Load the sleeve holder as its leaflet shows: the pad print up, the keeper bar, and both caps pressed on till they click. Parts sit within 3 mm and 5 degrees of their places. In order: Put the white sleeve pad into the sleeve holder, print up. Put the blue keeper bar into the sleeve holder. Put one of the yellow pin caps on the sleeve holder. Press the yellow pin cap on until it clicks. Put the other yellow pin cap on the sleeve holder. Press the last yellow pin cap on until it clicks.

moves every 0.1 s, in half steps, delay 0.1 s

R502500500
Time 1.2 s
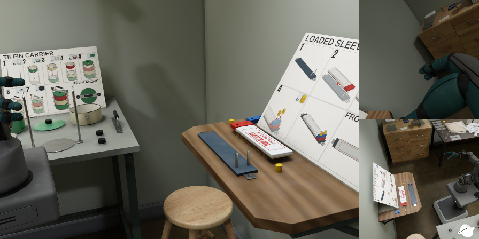C520 R434534376591522534531518407081t513490603i518589604m503590605e375504460

B502497500
B509490500
B518480501
B527470501
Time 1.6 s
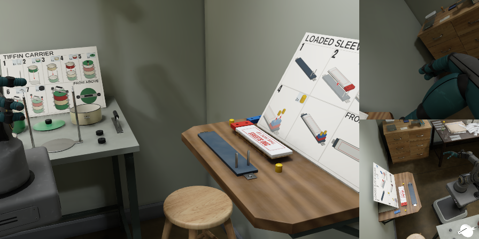C520 R438534374591522534531518407081t513490603i518589604m503590605e379504458

B534461502
B539455502
B542452502
B543451501
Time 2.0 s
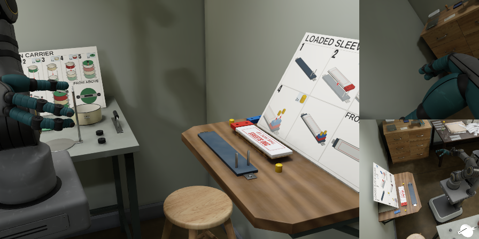C520 R461534365591522535531518407081t513490603i518589604m503590605e400504449

B541452502
B538456502
B533463501
B526471501
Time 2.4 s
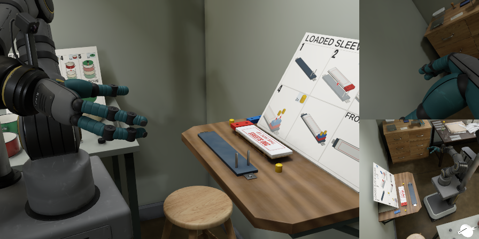C520 R483534355591522535532518407081t513490603i518589604m503590605e422504439

B517481501
B508491501
hold
hold
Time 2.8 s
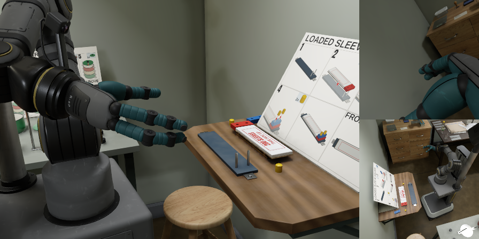C520 R490534352591522536532518407081t513490603i518589604m503590605e429504436

hold
hold
hold
R504502502500498502500
R510508503502496506500
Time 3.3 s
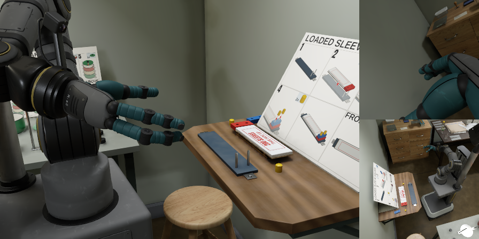C520 R489534353591522536532518407081t513490603i518589604m503590605e429504436

R522516507503490510500e491494484
R535526512503484518500e485492475
R545536520503478524500e480488465
R553544527504472530500e484484459
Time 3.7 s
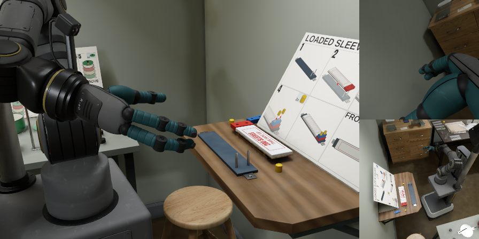C520 R494539355585530544538523411081t513490603i518589604m503590605e426502432

R562552535500468536500e485482449
R568558543496462540500e491482440
R573562552490458545500e497482436
R575564560484454545500e506482432
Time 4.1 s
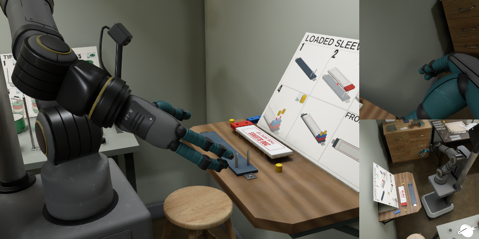C520 R505550363563549561551533421081t513490603i518589604m503590605e425499422

R580564568476450545500e516482431
R582564576468448542500e529482432
R587560586462444536500e541486440
R589554596457440530500e551488449
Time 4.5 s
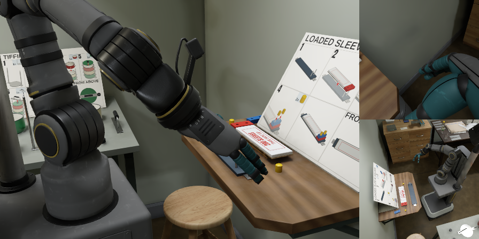C520 R518562377525573564566536434081t513490603i518589604m503590605e429496409

R590548610453438522500e560492461
R588542624451436513500e565494475
R585536640452434502500e566496489
R578530654456432496500e564500503
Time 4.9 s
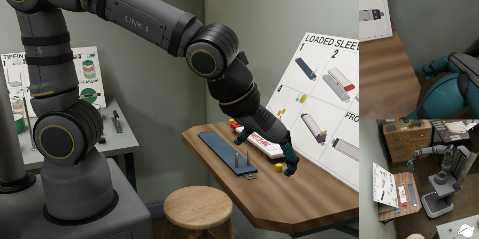C520 R533571398494590542585527455081t513490603i518589604m503590605e441494404

R567524667459434490500
R551520674465434486500
R535518676471438481500
R521516671477440481500
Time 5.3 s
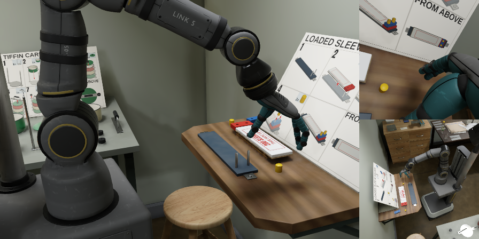C520 R543575428488598515599513490081t513490603i518589604m503590605e452495407

R506512662483446481500e528508539
R495510644487452483500e520508539
R486508623491460484500e512506535
R485506597493468488500
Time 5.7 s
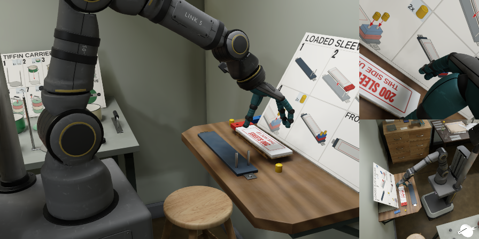C520 R544578455497600502598503520081t513490603i518589604m503590605e457497414

R488506569496478492500
R492502540498488496500
hold
hold
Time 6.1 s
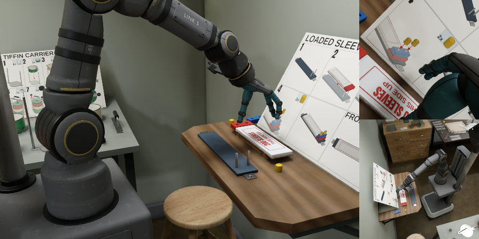C520 R542578464500600499595500530081t513490603i518589604m503590605e458497417

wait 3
R502500498
hold
R502500498
R502500498
hold
hold
R504520504t500501500i500499500m500499500
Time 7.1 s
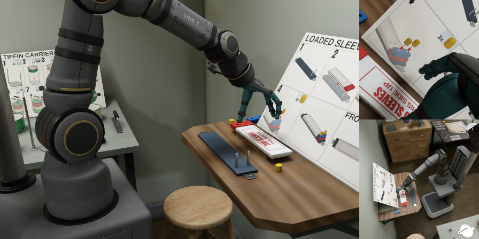C520 R542578464500600500595500530081t513490603i518589604m503590605e458497417

R508542508t500505501i500495501m500495500
R511560509502498500500t500504501i500495501
R508560508t500504501i500497501m500499500
R504552504i500499500m500498500
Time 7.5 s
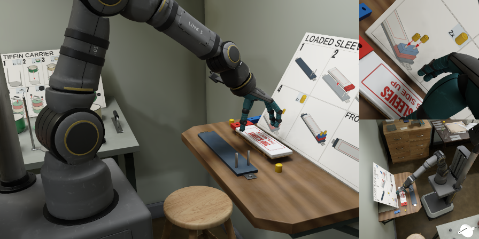C520 R544587465500600500595500531078t513494604i518584605m503586605e462499421

R502540502t500501500
R502522500
R500510500
hold
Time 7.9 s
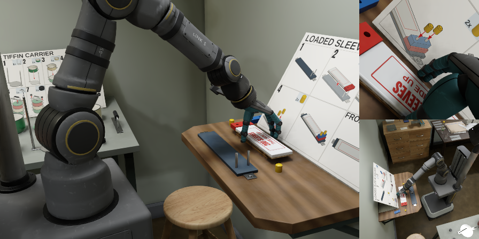C520 R544593466500600501595500531076t513495604i518584605m503584605e464501423

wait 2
Rt500503500i500497500m500497500
Rt500506500i500494500m500495500
Rm500495500
Rt500505500i500495500m500495500
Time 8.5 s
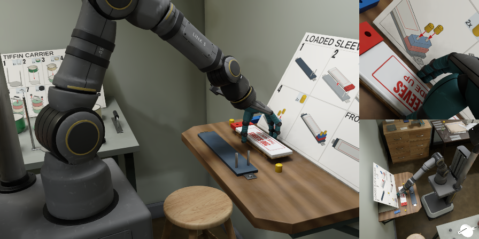C520 R544593466500600501595500531067t513500604i518578605m504580605e464501423

Rt500505500i500495500m500495500
Rt500506500i500495500m500495500
Rt500505500i500495500m500495500
Rt500505500i500495500m500495500
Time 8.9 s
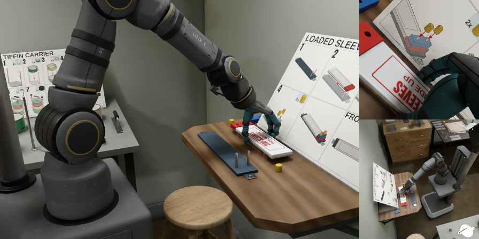C520 R544593466500600501595500531056t513505604i518573605m504574605e464501423

Rt499500500i500499500m500495500
Rt500506500i500496500m500498500
Rt501522498i500487499m500494499
Rt503536493i499478497m500490498
R502496498t503539490i499475496m500488498
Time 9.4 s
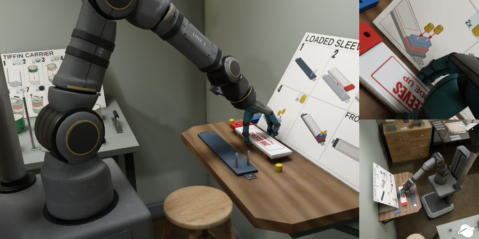C520 R544593466500600501595500531052t513508605i518571605m504572605e464501423

R502478498t503539489i499473495m500486497
R502456498500498500500
R498446498500490500500
R496450496500482500500
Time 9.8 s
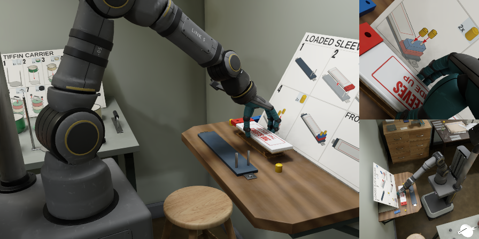C520 R544587466500600500594500533051t513508605i517571605m503572605e462499420

R494466494500476500500
R494480494500474500500
R494492494500474500500
R494496494500474500500
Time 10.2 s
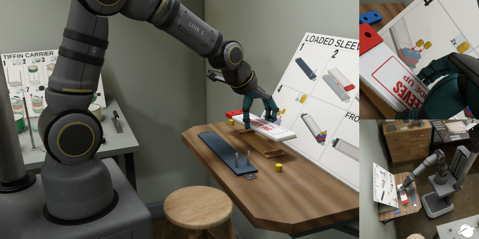C520 R542582465500600500588500547051t513508605i517571605m503572605e461498415

R492498492500474500500
R492498492500472500500
R492498492500472500500
R494496492500470500500
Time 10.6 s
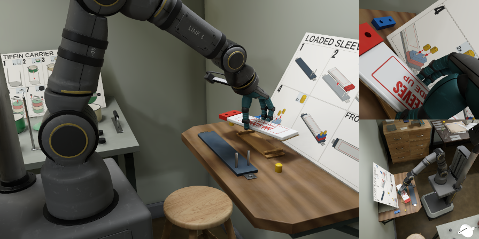C520 R541582464500600500579499562051t513508605i517571605m503572605e462498412

R492496492500468500500
R492496492500464502500
R489496491500460500500
R489496491500454500500
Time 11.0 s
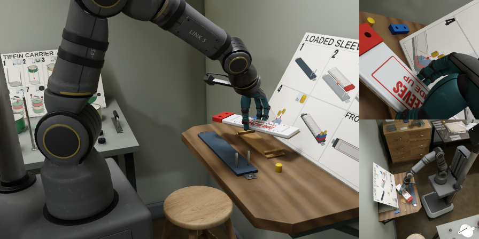C520 R539581462500600500563500577051t513508605i517571605m503572605e463498408

R485496489500446500500
R483496487500438500500
R481496485500432500500
R479494483500428500500
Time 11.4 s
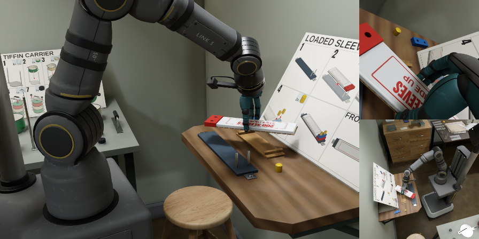C520 R536581460501600500531500595051t513508605i517571605m503572605e467499405

R479494483500424502500t501538488
R479494483500424502500
R479494483498422500500
R479494483498424500500
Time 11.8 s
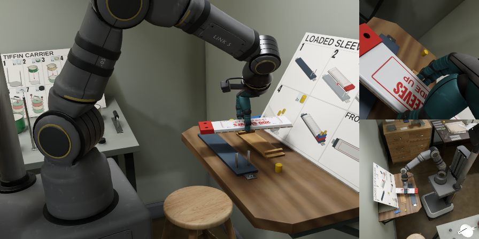C520 R532580457500600500483500599051t511508604i517571605m503572605e473502402

R477494483500424500500
R477496483500424502500
R479494483500424500500
R479494483498424500500t505538489
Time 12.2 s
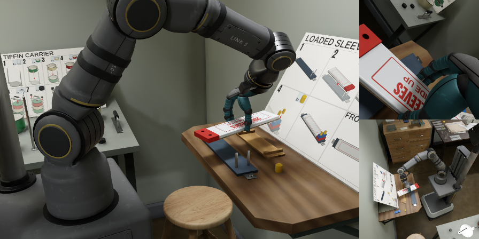C520 R527579454500600501439500579051t511508604i517571605m503572605e480507402

R479494485498424500500
R477494483498424500500
R477494485498424500500
R477494483498424500500
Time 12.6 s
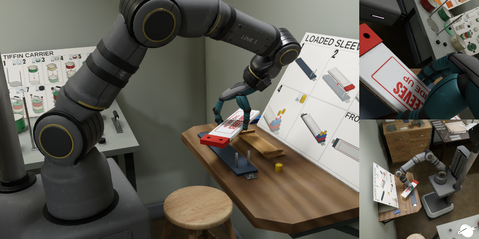C520 R523578451500600500409500542051t512508604i517571605m503572605e484510404

R477494485500424500500
R479494483500424500500
R479494485500428500500
R481494487498436500500
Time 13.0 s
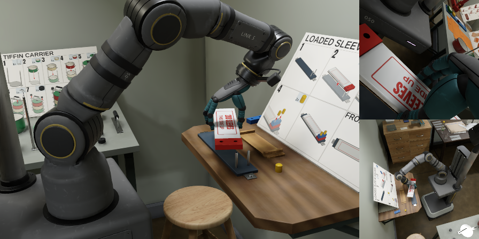C520 R519577448500600501400500495051t512508604i517571605m503572605e485511407

R486496491498450500500
R490496493498466500500
R496498496500482500500
R498498498500494500500
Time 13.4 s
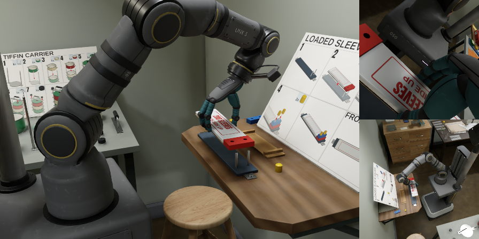C520 R517576447500600500405500470051t512508604i517571605m503572605e484510408

hold
hold
R507510512498500500500
R511520525
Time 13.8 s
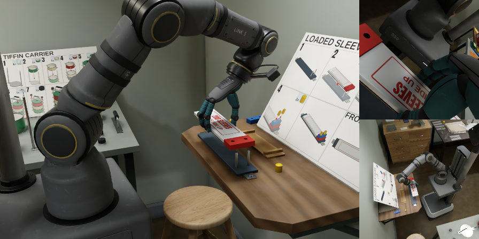C520 R517577447500600500405500469051t512508604i517571605m503572605e485510408

R516530537496500500500
R516530537496502500500
R512528529
R507522520498500498500
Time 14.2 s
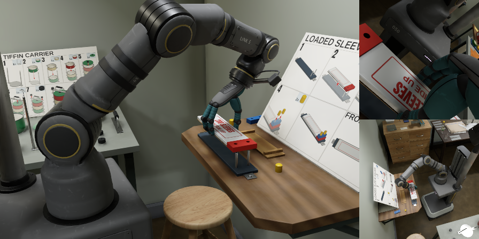C520 R520582454500600497405499470051t512508604i517571605m503572605e490516413

R505516510
R502512504
R500512500
R500512498
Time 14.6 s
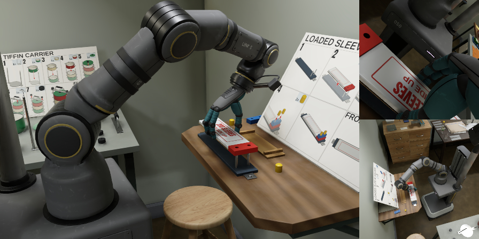C520 R520585455501600497405500469051t512508604i517571605m503572605e491518414

R500508498
hold
hold
hold
R500518500
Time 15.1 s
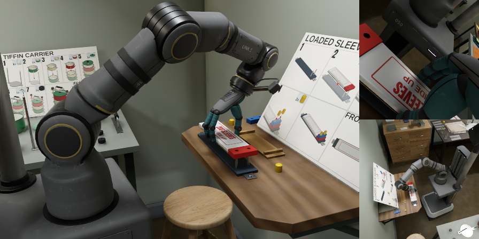C520 R520587455501600497405500469051t512508604i517571605m503572605e492518414

R500536500
R500544500
R500534498
R500518498
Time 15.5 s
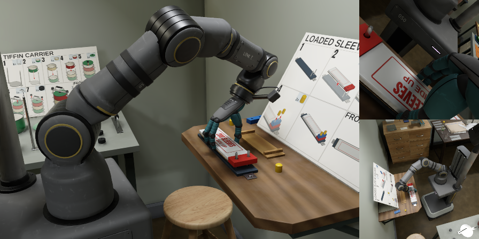C520 R520593455500600497405500469051t512508604i517571605m503572605e493520415

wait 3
R500500500t502521497i500486499m500493499
Rt500499500i500499500m500499500
Ri500501500m500501500
Rt500499500i500502500m500502500
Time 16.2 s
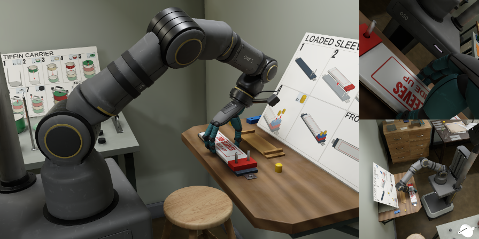C520 R520594455501600497405500469054t512506604i517572605m503572605e493521415

R502500498t500499500i500502500m500503500
Rt500499500i500503500m500503500
Rt500491499i500508500m500508500
Rt500491500i500509500m500509500
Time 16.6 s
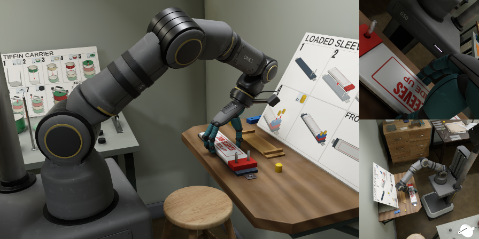C520 R520594455501600497405500469062t512503604i517577605m503577605e493521415

Rt500494500i500506500m500506500
Rt501499500i501500500m500501500
R500488500m500498500
R500464500t500501500
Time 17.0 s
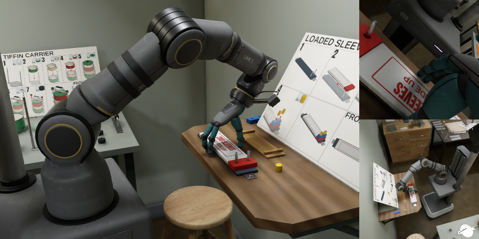C520 R520594455501600497405500469072t513497604i518581606m503582605e493521415

R504450508500514500500
R513448521500536500500
R522464535500558500500
R526482543500570500500
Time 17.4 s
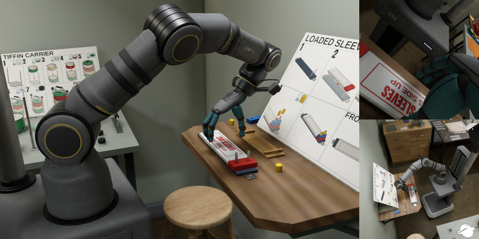C520 R522585459500600497401500488071t513497604i518580606m503581605e493520415

R528494545502576500500
R528498547502578500500
R528498547502578500500
R528500547502578500500
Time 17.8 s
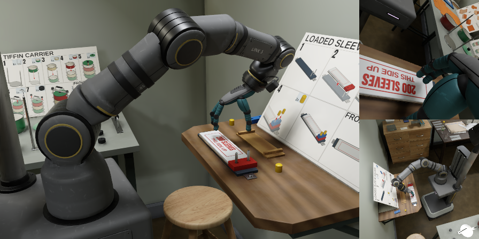C520 R527585467499600497407500536070t512498604i518580606m503581605e494521414

R530500546502578498500
R528500545502578498500
R528498545502578498500
R528498547502578498500
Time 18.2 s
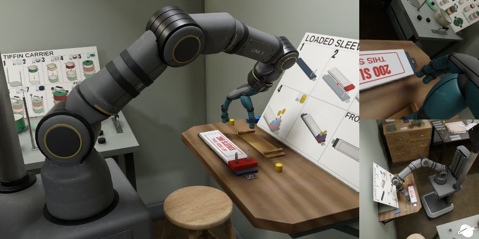C520 R532585476498600498435500576070t512498604i518580606m503581605e492519413

R528498547500578498500
R528500547500576498500
R526498547502576498500
R528500545502578498500
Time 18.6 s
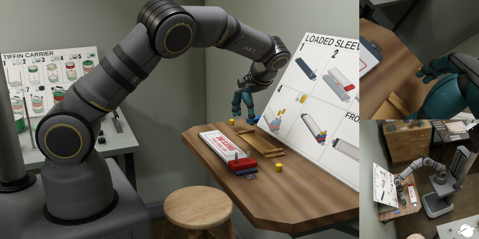C520 R538585484498600499478501598070t512498604i518580606m503581605e488515414

R526498545500576498500
R526500543500574498500
R524498541500568496500
R522498537500562496500
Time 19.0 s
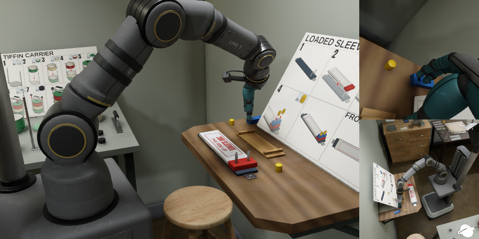C520 R542585493498600500525501597070t512498604i518580606m503581605e483511419

R520498535500556496500
R518498531500552498500
R518498529500548498500
R517498527500546498500
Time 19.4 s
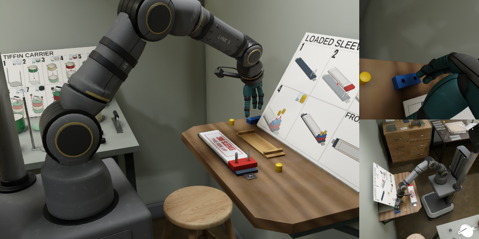C520 R546584499498600500556501583070t512498604i518580606m503581605e479510427

R517500527500544498500
R515500525500544498500
R515500525500544498500
R515500527500546498500
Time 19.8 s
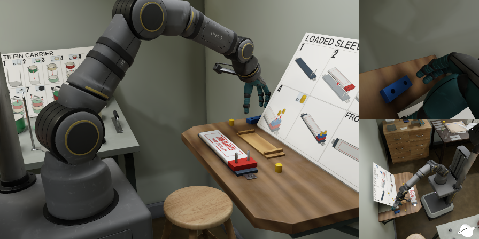C520 R549584504499600500577501564070t512498604i518580606m503581605e474512436

R515498525500542498500
R513498521500534498500
R509498512500522498500
hold
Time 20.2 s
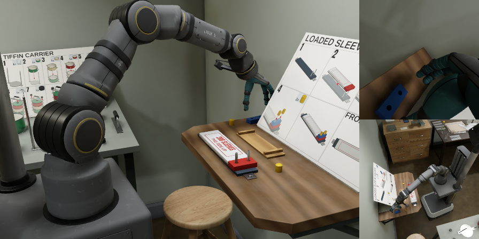C520 R551584508500600500589500546070t512498604i518580606m503581605e471516444

R500500500500504500500
hold
hold
R502498498
Ri499501500m500499500
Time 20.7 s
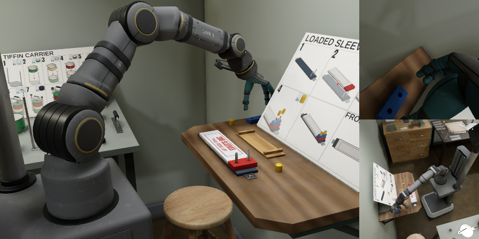C520 R551584508500600500590500544070t512498604i518580606m503581605e471517445

Rt500498500i498503500m500488498
Rt500495500i496506499m501467485
Rt500493499i496507498m502462469
Rm502471461
Rt500497499
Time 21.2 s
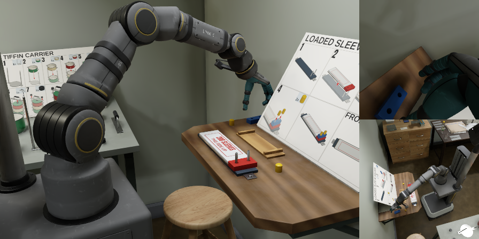C520 R551584508500600500590500544061t512492604i514587604m504544583e471517445

Ri499501500
Rm500499496
hold
R500504500t501506502i500495502
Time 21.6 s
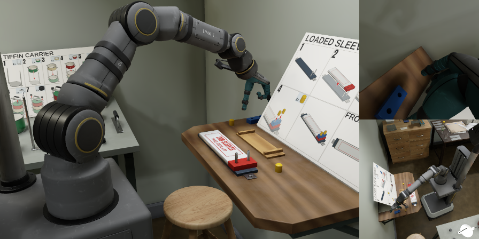C520 R551584508500600500590500544061t512490603i513589604m505537563e471517445

R498518500
R496534500500502500500t500505501i500496501
R496544498t500503500
R496546500t500509501i500493502m500500499
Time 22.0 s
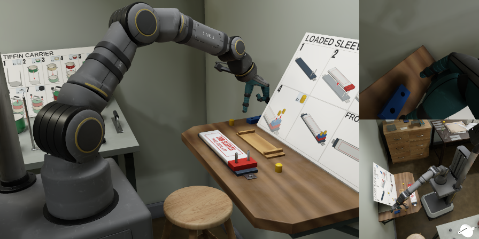C520 R551588508500600500590500543052t513496605i513584605m505537563e471518446

R498538500t499500500i500499500m500500499
R500530498t500498500m500500501
R500518498m500500501
hold
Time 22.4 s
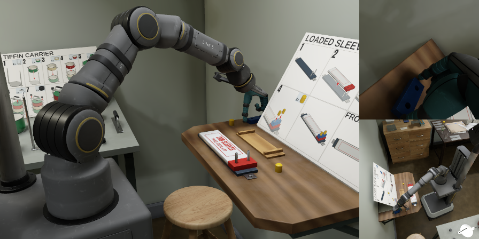C520 R550595508500600500590500543049t512497605i513580607m505537562e472520448

hold
R502498498
Ri500504498
Rt500502500i500503499
Rt500504500i500501499
Ri500501499
Rt500503500i500502499
Rt500503500
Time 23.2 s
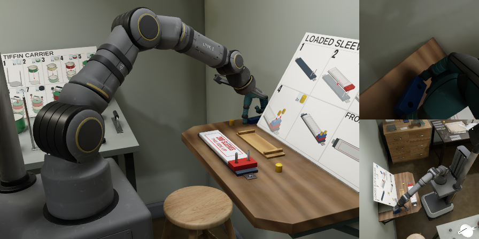C520 R550596508500600500590500543043t513501605i513577607m505537563e472520448

Rt500503499i500503498
Rt500503500i500508498
Rt500503500
Rt500505500
Rt500504500
Rt500503500
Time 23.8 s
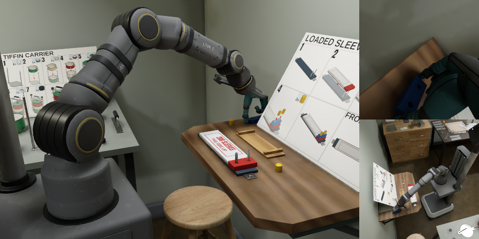C520 R550596508500600500590500543042t513506605i513584606m505537563e472520448

Rt500503500
hold
Rt500502500
Rt500502500
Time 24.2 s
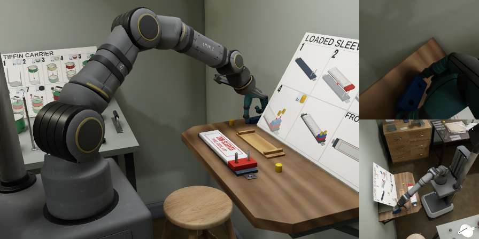C520 R550596508500600500590500543039t513509605i513584606m505537563e472520448

hold
hold
Rt500502500
hold
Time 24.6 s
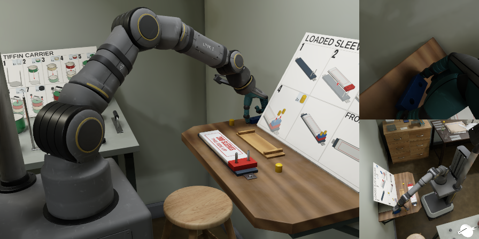C520 R550596508500600500590500543038t513510605i513584605m505537563e472520448

hold
Rt500502500
hold
hold
Rt500502500
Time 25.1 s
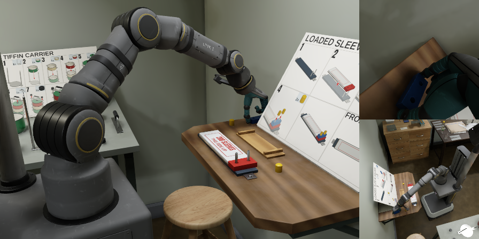C520 R550596508500600500590500543035t513512605i513584605m505537563e472520448

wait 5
Ri500497501m500500499
Rt500506499i500491502m500500497
Rt501511498i500486502
R500494498m500500497
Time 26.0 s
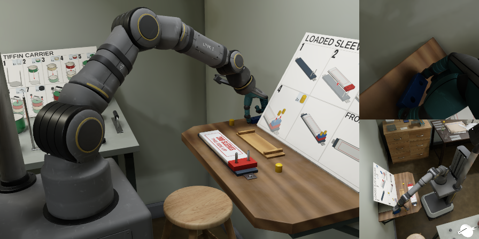C520 R550596508500600500590500543031t513514604i513580607m505537560e472520448

R500474498t501512498m500500497
R490454497
R460444492m500500497
R427452480
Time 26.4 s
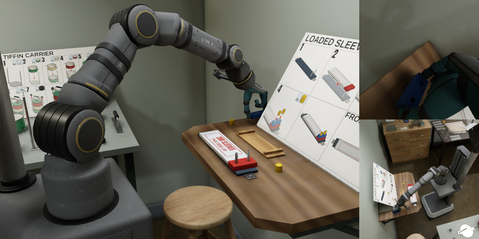C520 R548589508500600500590500543031t513515604i513579606m505537557e469516446

R417468450500502500500
R432482419498504500500m500500498
R458492390498506502500
R480494375498506502500
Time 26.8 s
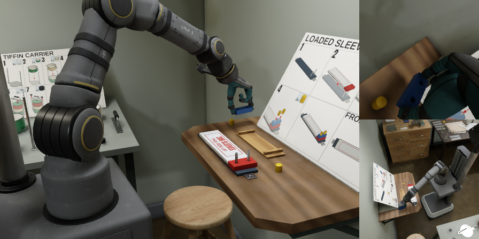C520 R535585496501600500591499542031t513515604i513579606m505537555e458505437

R491494366500506502500t500512498m500501498
R493492364500506502500
R493492366500506502500
R493492366498508502500
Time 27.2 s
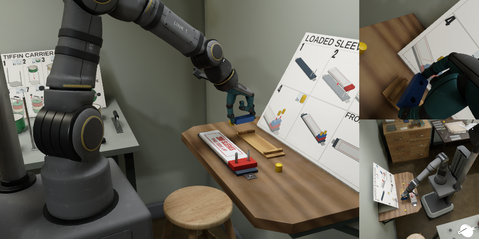C520 R533583472500600501592500538031t513515604i513579606m505538553e454497421

R493494366498508500500
R495494366498508500500
R495492366
R495492370498506502500
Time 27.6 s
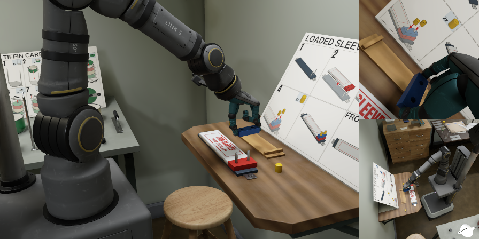C520 R532582447500600500594500534031t512515604i513579606m505538553e448495406

R494492378500506502500
R494494390
R496496416500504500500e477506449
R499498444e486506465
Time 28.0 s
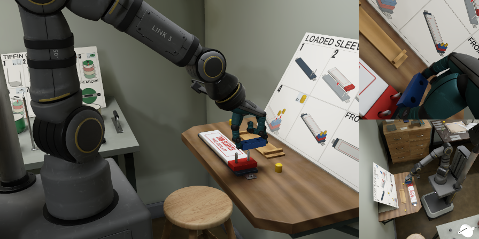C520 R531581427500600501595500532031t512515604i513579606m505538553e442495394

R501500472498502500500
hold
hold
hold
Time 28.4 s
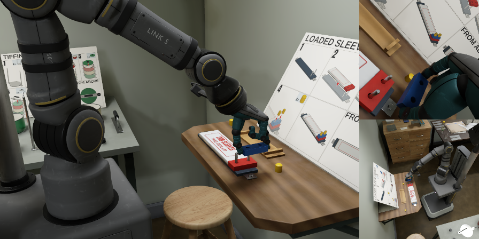C520 R530581424500600500595500531031t512515604i513579606m505538553e441496392

hold
hold
R502498500
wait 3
R493504516
R482508533498502502500
R476510543
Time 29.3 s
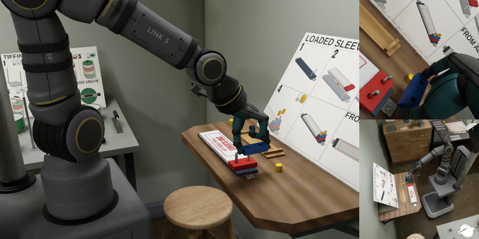C520 R530581425500600500595500531031t512515604i513579606m505538553e441495394

R478512539
R485512527500500502500
R493514512
R498514504
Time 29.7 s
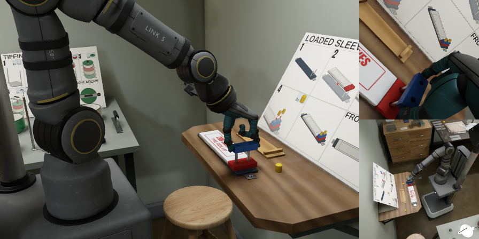C520 R526583431499600499595501530031t512515604i513579606m505538553e441495396

R502514500
R502510500
hold
Rt502511498i500491501
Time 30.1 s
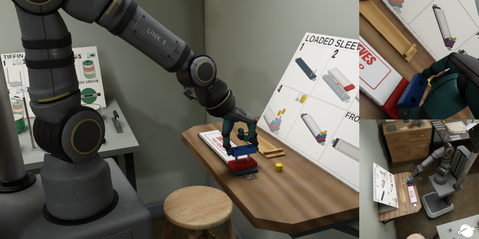C520 R526586432498600499595502530031t512515604i513579606m505538553e442495398

hold
hold
R502512500
R502524500
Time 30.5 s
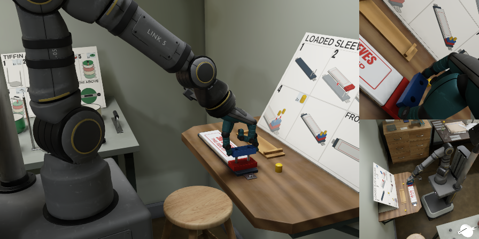C520 R526586432499600499595502530031t513515604i513580606m505538553e442495398

R502528500
R502522500
R502514498
hold
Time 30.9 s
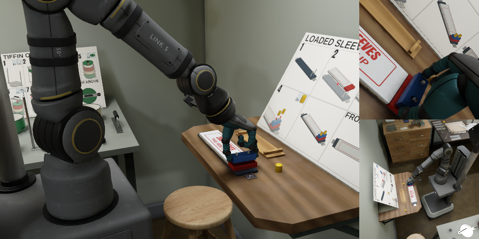C520 R526590432499600499595502530031t514515604i513579606m505538553e445495401

hold
Rt500511498
hold
Rt499508499i500493501
Rt500503500i500498501
Rt500499500i500501500
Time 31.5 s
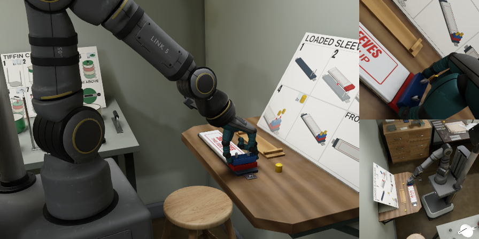C520 R526591431499600499595502530031t513515604i512580606m505538553e445495401

Rt501499500i500501500
Rt500498500i500501500
R500500500t500498500
Rt500494500i500504499m500500501
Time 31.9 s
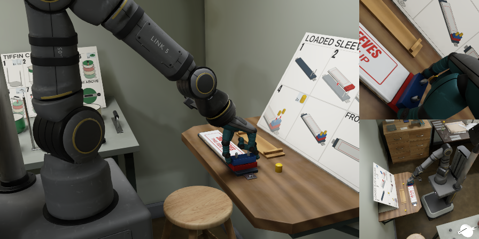C520 R526591431499600499595502530035t513512604i512583606m505538553e445495401

Rt500488500i501506498m500499505
Rt500488500i501505499m500498506
Ri500502499m500499506
R502496500t500495500i499500500m500500505
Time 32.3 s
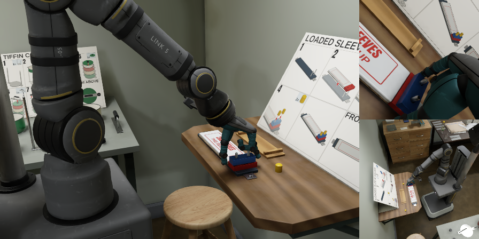C520 R526591431498600499595502530049t513500605i513587605m505536559e445495401

R502478500i500498501
R504460500i500496501
R512454495506500502500i500495501m500500501
R520460491512500503500i500496500
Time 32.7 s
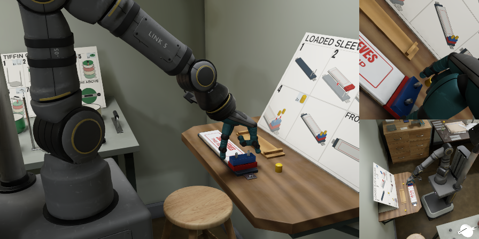C520 R526585431498600500595501530049t513498605i513583606m505536562e442495397

R527476489516500505500
R529490486516500505500
R527500489516500505500
R527502489516500505500
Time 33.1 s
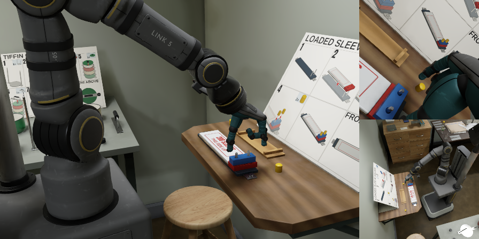C520 R531582430495599510595502530048t513498605i513581605m505536562e445496393

R529502486516500505500
R531504484518500505500
R539506482524500505500
R549508477530500506500
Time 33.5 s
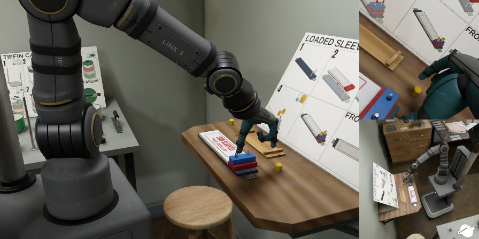C520 R536582428492597522595501531048t513498605i513581605m505536562e452498387

R563514471537500510500
R568518466541500514500
R561518471537502512500
R545512478528502509500
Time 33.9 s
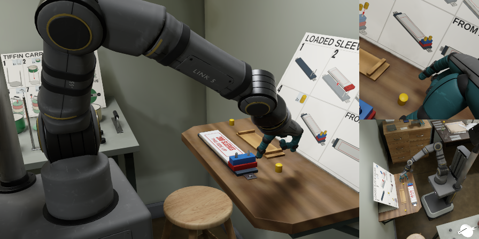C520 R548585423485588545595501531048t513498605i513581605m505536562e464509370

R525506489
R510502495506500502500
hold
hold
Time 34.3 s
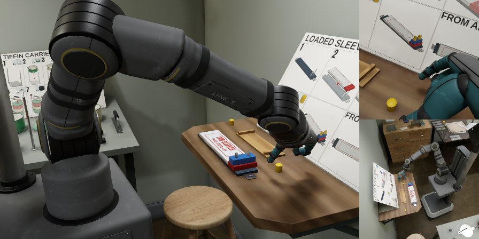C520 R550585422483585551595500531048t513498605i513581605m505536562e467514366

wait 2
R497512510t500502500i500497500
R489526521t500508500i500491500
R487538527t500512500i500488500
R489538527t500511500i500488500
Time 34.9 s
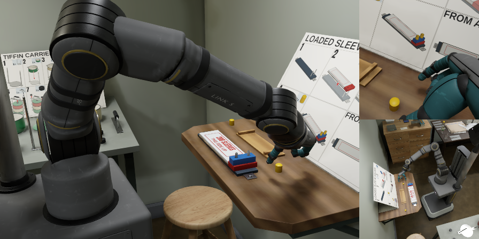C520 R549588424483585551595500531041t513502605i513575605m505536562e468515366

R493534522t500510500i500489500
R495526518t500509500i500495500
R497516510t500503500
R498508504t500506499i501490498m500500499
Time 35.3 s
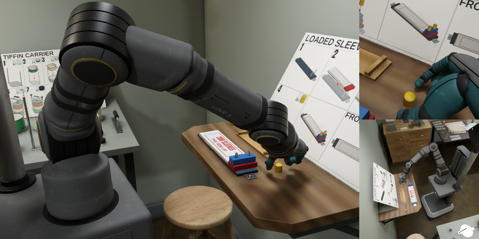C520 R548594428483585551595500531023t513514605i513563605m505536562e470516365

Rt499500500i500498500m500500501
Rt500503500i500497500m500500501
Rt501516497i501487497m500500498
Rt500502500i500499500m500501500
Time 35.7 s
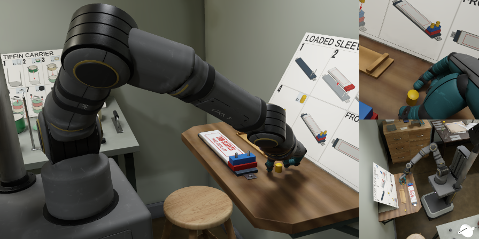C520 R548595428483585551595500531018t513517605i513559605m505536563e470517365

Rt499503500i499498501
Rt499500501i499501502m500500501
hold
Rt500504500i500494500
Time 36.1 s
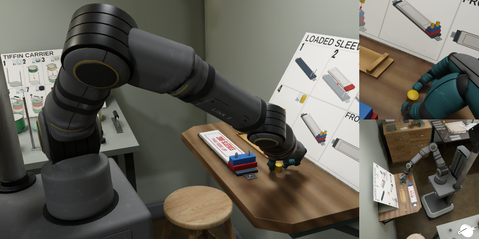C520 R548595428483585551595500531010t513523604i513554606m505537562e470517365

Rt500505500i501494500
Rt500505500i501494500
Rt500501500i500497499
Rt501504498i501493497m500500499
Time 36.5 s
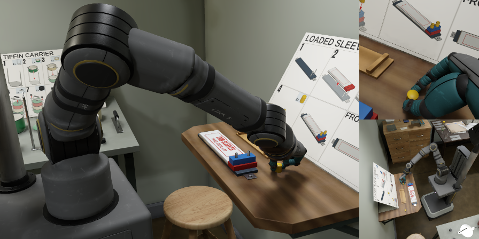C520 R548595428483585551595500531005t513526605i513550606m505537562e470517365

Rt501508497i502491496m500500497
R500496500i501492497
R500480500500498500500t501509498i501493498m500500497
R494462500500494498500m500500497
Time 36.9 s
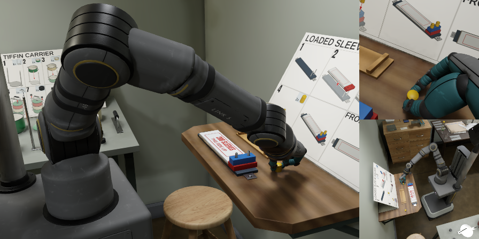C520 R548594428483585551595500531004t513526604i513548605m505537560e470516365

R480450499500476498500
R462448500500456500500
R450458499500440500500m500500497
R444468499500434500500
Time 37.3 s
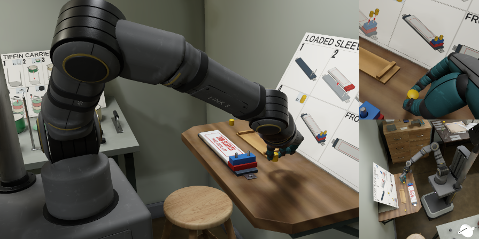C520 R543586428476585547588500547004t513527604i513549605m505537557e466515364

R444476499502436500500
R450478499502442502500m500500498e512514493
R462484500500456502500e512508499
R476490501500470502500
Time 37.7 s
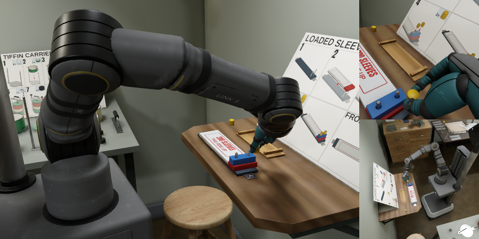C520 R532581427460585535565499576004t513527604i513549605m506537554e468518362

R488496501500484502500
R496498500
hold
hold
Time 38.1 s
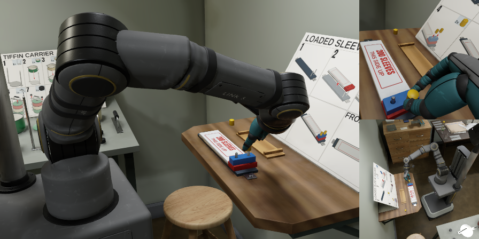C520 R530580427456585531557500582004t513527604i513549605m506537553e469519362

hold
R485506513
R471510522498500500500
R467514524
R477514517
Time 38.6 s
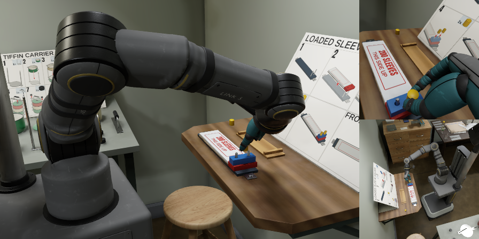C520 R527582429456585530557500582004t513527604i513549605m506537553e467518362

R489514511
R496512504
R500516502
R502516500
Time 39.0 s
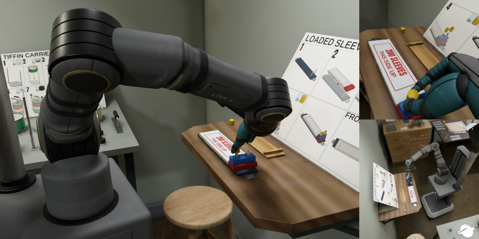C520 R524584431456585530557500582004t513527604i513549605m506537553e467518362

R502514500
hold
hold
hold
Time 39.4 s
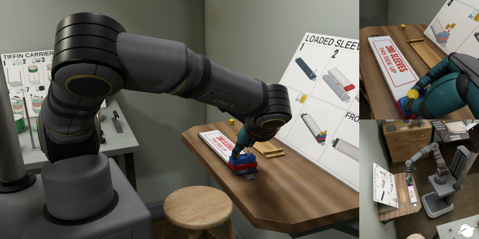C520 R525586431456585530557500582004t513527604i513549605m506537553e468519361

Rt501506498i501494498m500501499
Rt500502500i500498500m500501500
Rt500499500i500501500m500499500
Rt500499500i500501500m500499501
Rt500498500i500502500
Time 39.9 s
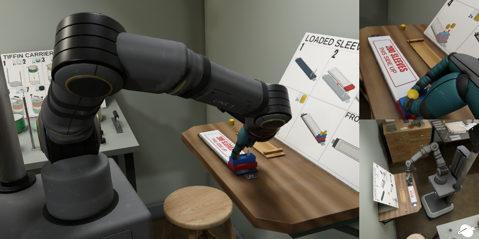C520 R525586431456585530557500582006t513526605i513550606m506537553e468519361

Rt500498500i500502500
Rt500494500i500507500m500500501
Ri499507500m500500504
Rt500497500m500500503
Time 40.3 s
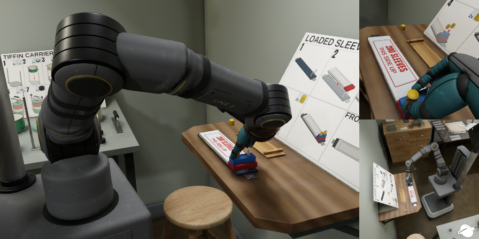C520 R525586431456585530557500582013t513521605i513556606m506537555e468519361

Rt500499500m500500505
Rm500500504
Rm500500504
R500496502
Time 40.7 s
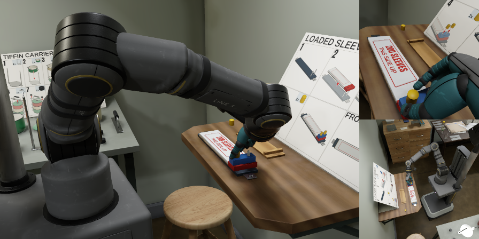C520 R525586431456585530557500582015t513520604i512559606m506536560e468519361

R502484502m500500502
R504472504
R509468510
R511474515
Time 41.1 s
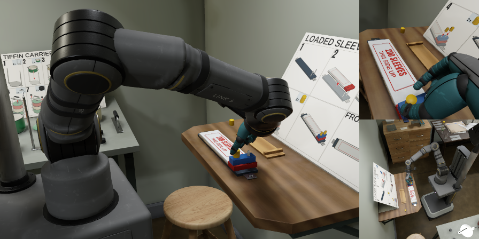C520 R525582432456585530557500582015t513520605i512559606m506536562e467517362

R513486519
R513496521
R511506513
R506512508
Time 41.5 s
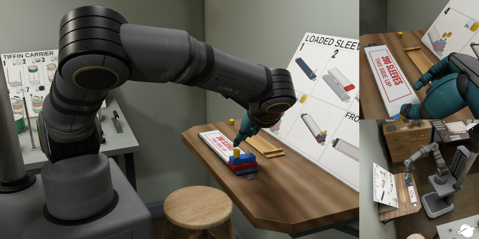C520 R527581435456585530557500582015t513520605i512559606m506536562e470517364

R502518502
R500520500
R500522500
R500524502
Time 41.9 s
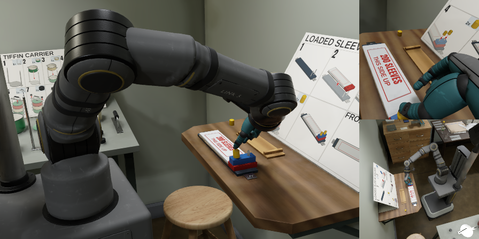C520 R528583435456585530557501582015t517520604i512559606m506536562e471518364

R498524504t495499500
Rt492499500
Rt490499501
Rt489499501
Rt487499501
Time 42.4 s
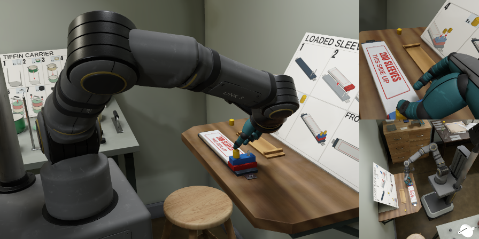C520 R528583435455585529557501582015t519520604i512559606m506536562e471518364

R496516506t486496501i500502500
R496500506t485496500
R497482510t484495500
R500470532502506498500t485496499
R507466560502512500500
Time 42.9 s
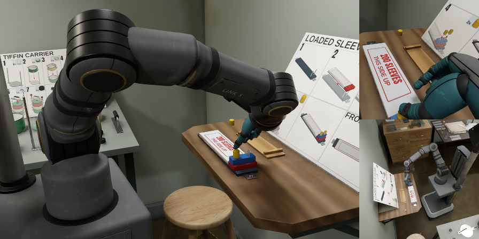C520 R527582436456585529557501582019t508517605i512561606m506536562e470517365

R513480591502518500500t504500500
R514500607502520500500t509501501
R514514615502522500500
R514516617502522500500t505501500
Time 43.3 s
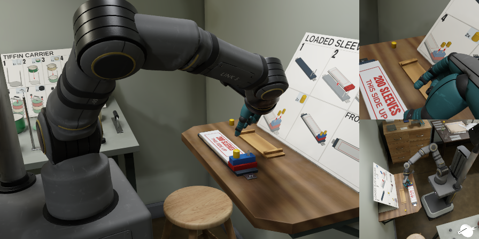C520 R530579452459584534565501576020t509516605i512561606m506536562e475514373

R514516617502522500500
R514516617502522500500
R514518617502522500500
R514516615502524498500
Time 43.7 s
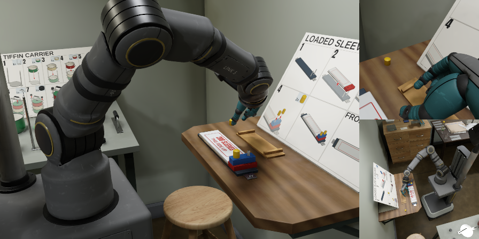C520 R532582474463584540575501567019t512517604i512561606m506536562e483513386

R514514607502522498500
R511512596502520498500
R510510572502514500500
R507506550502510498500
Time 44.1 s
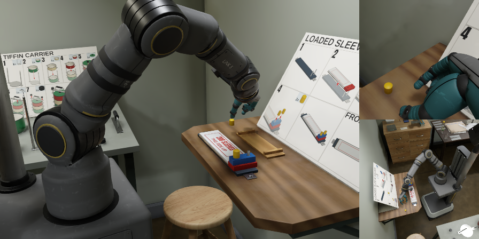C520 R535585493468583545582500557019t512517604i512561606m506536562e487512401

R505502524
R503500510
R502500500500502500500
hold
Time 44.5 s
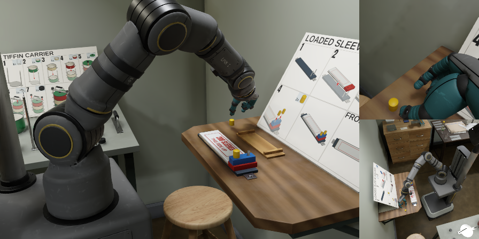C520 R535585498470583547584499554019t512517604i512561606m506536562e487512404

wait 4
R500500498
hold
hold
R500500500
hold
hold
R492514508
R487528519
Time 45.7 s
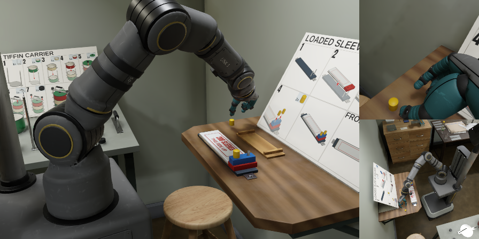C520 R535585498471583547584499554019t512517604i512561606m506536562e487512404

R483538525
R485536525
R487532519
R489526515
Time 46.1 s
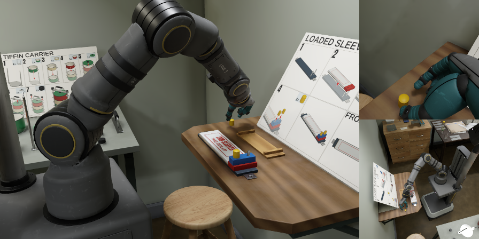C520 R532592502470583547584500554019t512517604i512561606m506536562e489515408

hold
R498506502
hold
hold
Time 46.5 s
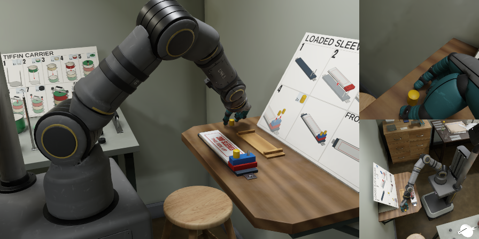C520 R531595504470583547584500554019t512517604i512561606m506536562e490516409

Rt500505500i500493499
R502500498
Rt500505500i500493500
Rt500504500i500495500
R502498500t500504500i500495500
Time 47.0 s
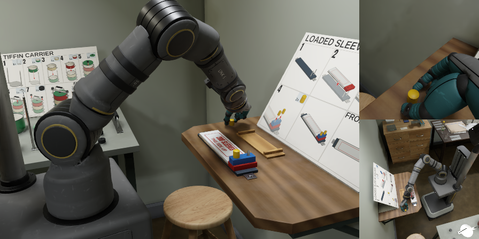C520 R531595503470583547584499554010t513522604i513554605m506536562e490516408

Rt500504500i501494500
Rt500504500i501495500
Rt500501500i500498500
Rt501505499i501495498m500500499
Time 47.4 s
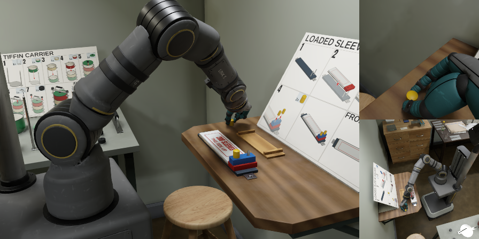C520 R532595504470583547584499554006t513525605i513549606m506536562e490516409

Rt501509497i501492496m500500497
Ri501492497
Rt500510497i501492497m500500497
Rm500500497
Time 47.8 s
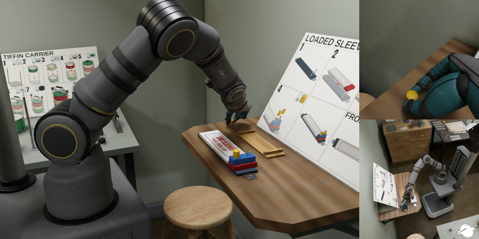C520 R532595504470583547584499554004t513526604i513549605m506536560e490516409

R500496498t501508498
R500476494500498500500m500500497
R501456484
R506452452500492500500
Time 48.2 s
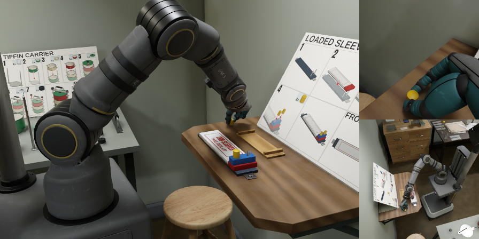C520 R531592503470583547584499554004t513526604i513549605m506537556e489514407

R510462415500488502500m500500498
R512474385500482502500e489502400
R511482373500480502500
R511486369500478500500t501509498m500501498
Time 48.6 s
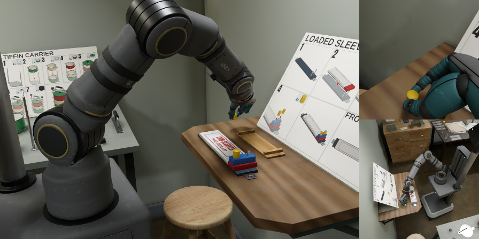C520 R533586488467583544580500560004t513526604i513549605m506537554e486513391

R511488367500478500500
R513488365500478502500
R511488367500478502500
R511488367500478502500
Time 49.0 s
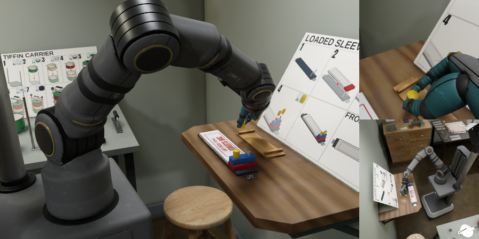C520 R535583463461583540571500570004t513526604i513549605m506538553e481517375

R511488369500478500500
R512490373500478502500
R510490385500480502500
R509494411500484502500
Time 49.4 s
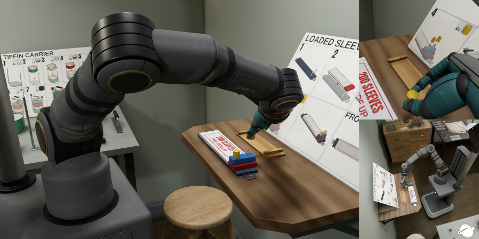C520 R536581440457583534561499579004t513526604i513549605m506538553e477521365

R507496440
R504498468498494500500
hold
R500500498
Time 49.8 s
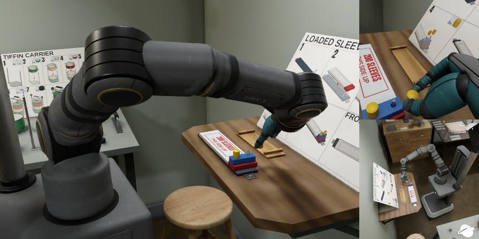C520 R537580429455583532557500582004t513526604i513549605m506538553e476523363

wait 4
R500498502
hold
hold
hold
R487504513502500502500e494492502
R473508521504500502500
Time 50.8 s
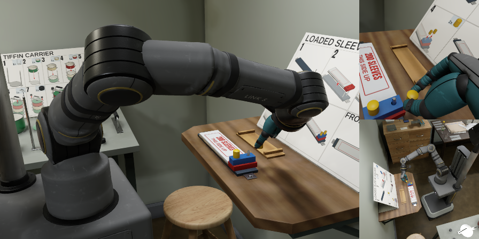C520 R537580429454583531556500583004t513526604i513549605m506538553e476522364

R469514524
R477514517
R488514509502500500500
R496512504
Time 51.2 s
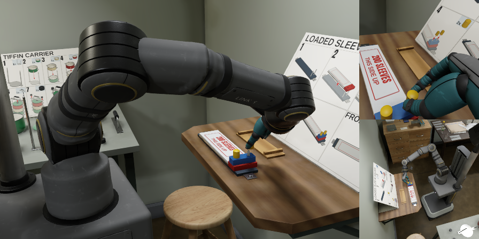C520 R532583433454583533556499583004t513526604i513549605m506538553e474522363

R500516500
R500518500
hold
hold
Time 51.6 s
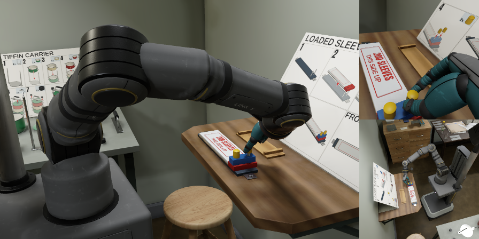C520 R532586433454582533556498583004t513526604i513549605m506538553e475523362

hold
Rt501507498i501494498
Rt500502500i500498500
Rt500499500i500501500
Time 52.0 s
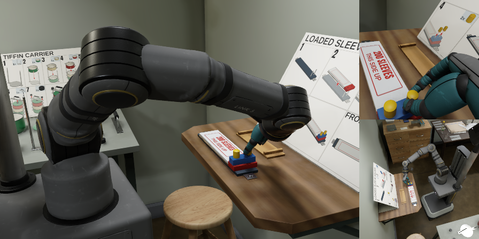C520 R532586433454582533556498583005t513526604i513549605m506538553e475523362

Rt500499500i500501500
Rt500498500i500502500
Rt500498500i500502500
Rt500495500i499507500m500500501
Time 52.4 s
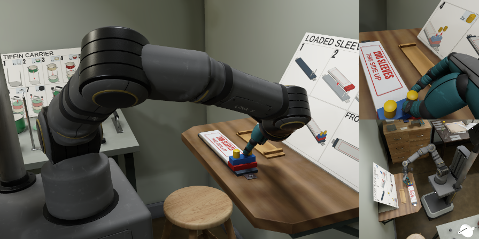C520 R532586433454582533556498583008t512524605i513551605m506538553e475523362

Ri499507500m500500502
Ri500506500m500499506
Ri500503500m499500505
Rm499500505
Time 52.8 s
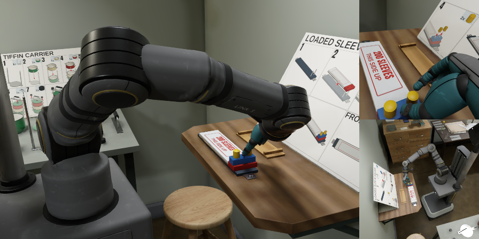C520 R532586433454582533556498583016t512520605i513559605m506537557e475523362

Rm500500504
R502498502m500499503
R502486502m500500503
R504474504
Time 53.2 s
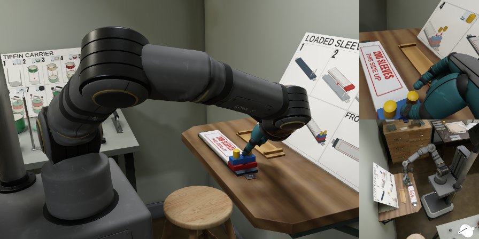C520 R532585434454582533556498583016t512519605i513559605m505536561e475523362

R506468508m500500501
R509472516
R513486519
R515498521
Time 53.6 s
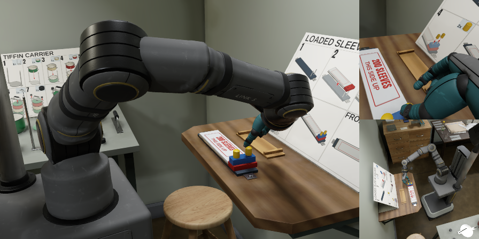C520 R533580436454582533556498583016t512519605i513559605m505536562e475521364

R511508513
R506512508
R502516502
R500520500
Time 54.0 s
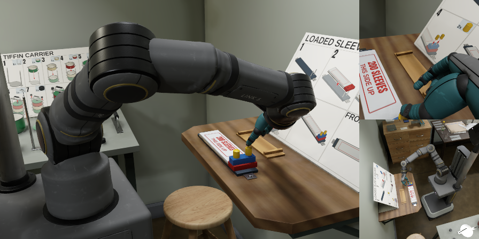C520 R535582438454582533556498583016t513519605i513559605m505536562e478522365

R500522500
R498524500
R498522502t495499500
Rt492499500
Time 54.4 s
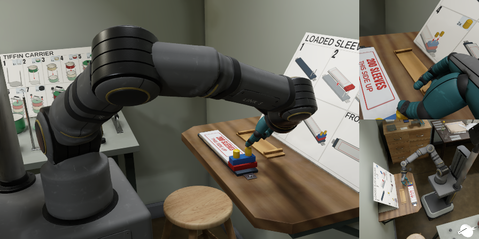C520 R535583437454582533556499583014t519521604i513559605m505536562e478523365

Rt490498501
Rt489498501
Rt487498501
R496514506t486494500i500503500
R496498506t484487500i500509500
R496478502t483479499i500514500
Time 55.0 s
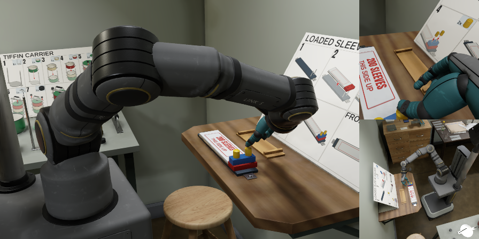C520 R535583437453582533556499583017t517520604i513562606m505536562e478523365

R493454480t484471497i500517500
R490434454t490468494i500517500
R482432427t505483497i500516498
R479442411t510495501
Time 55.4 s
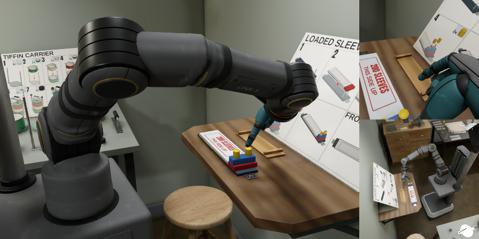C520 R533573431454583533556498583061t503487601i512585605m505536562e471519363

R479454409t510502502e447482485
R482460417
R485470439t502502501
R490480458
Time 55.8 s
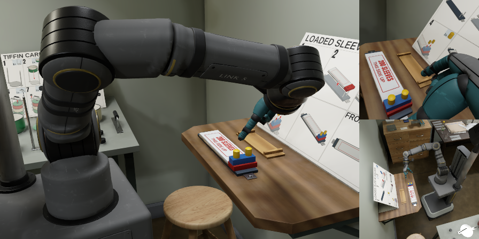C520 R529566415455583533556498582061t512489603i512589604m505536562e463516361

R495490478
hold
R500500500
hold
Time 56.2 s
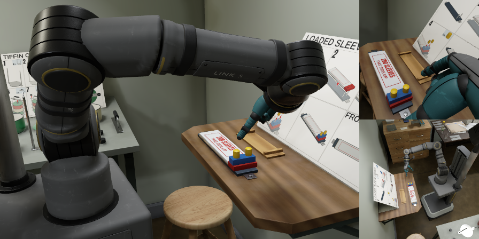C520 R529564413454582533556498583060t512490603i512589604m505536562e462516360

hold
hold
hold
hold
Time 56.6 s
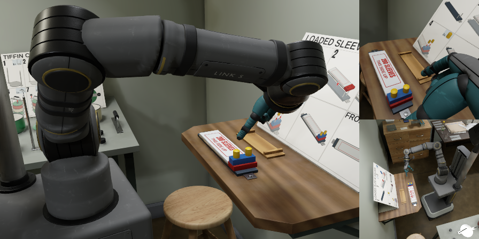C520 R529564413454582533556498583060t512490603i512589604m505536562e462516360

hold
hold
hold
hold
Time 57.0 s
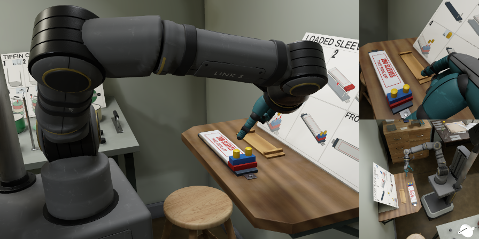C520 R529564413454582533556498583060t512490603i512589604m505536562e462516360

done
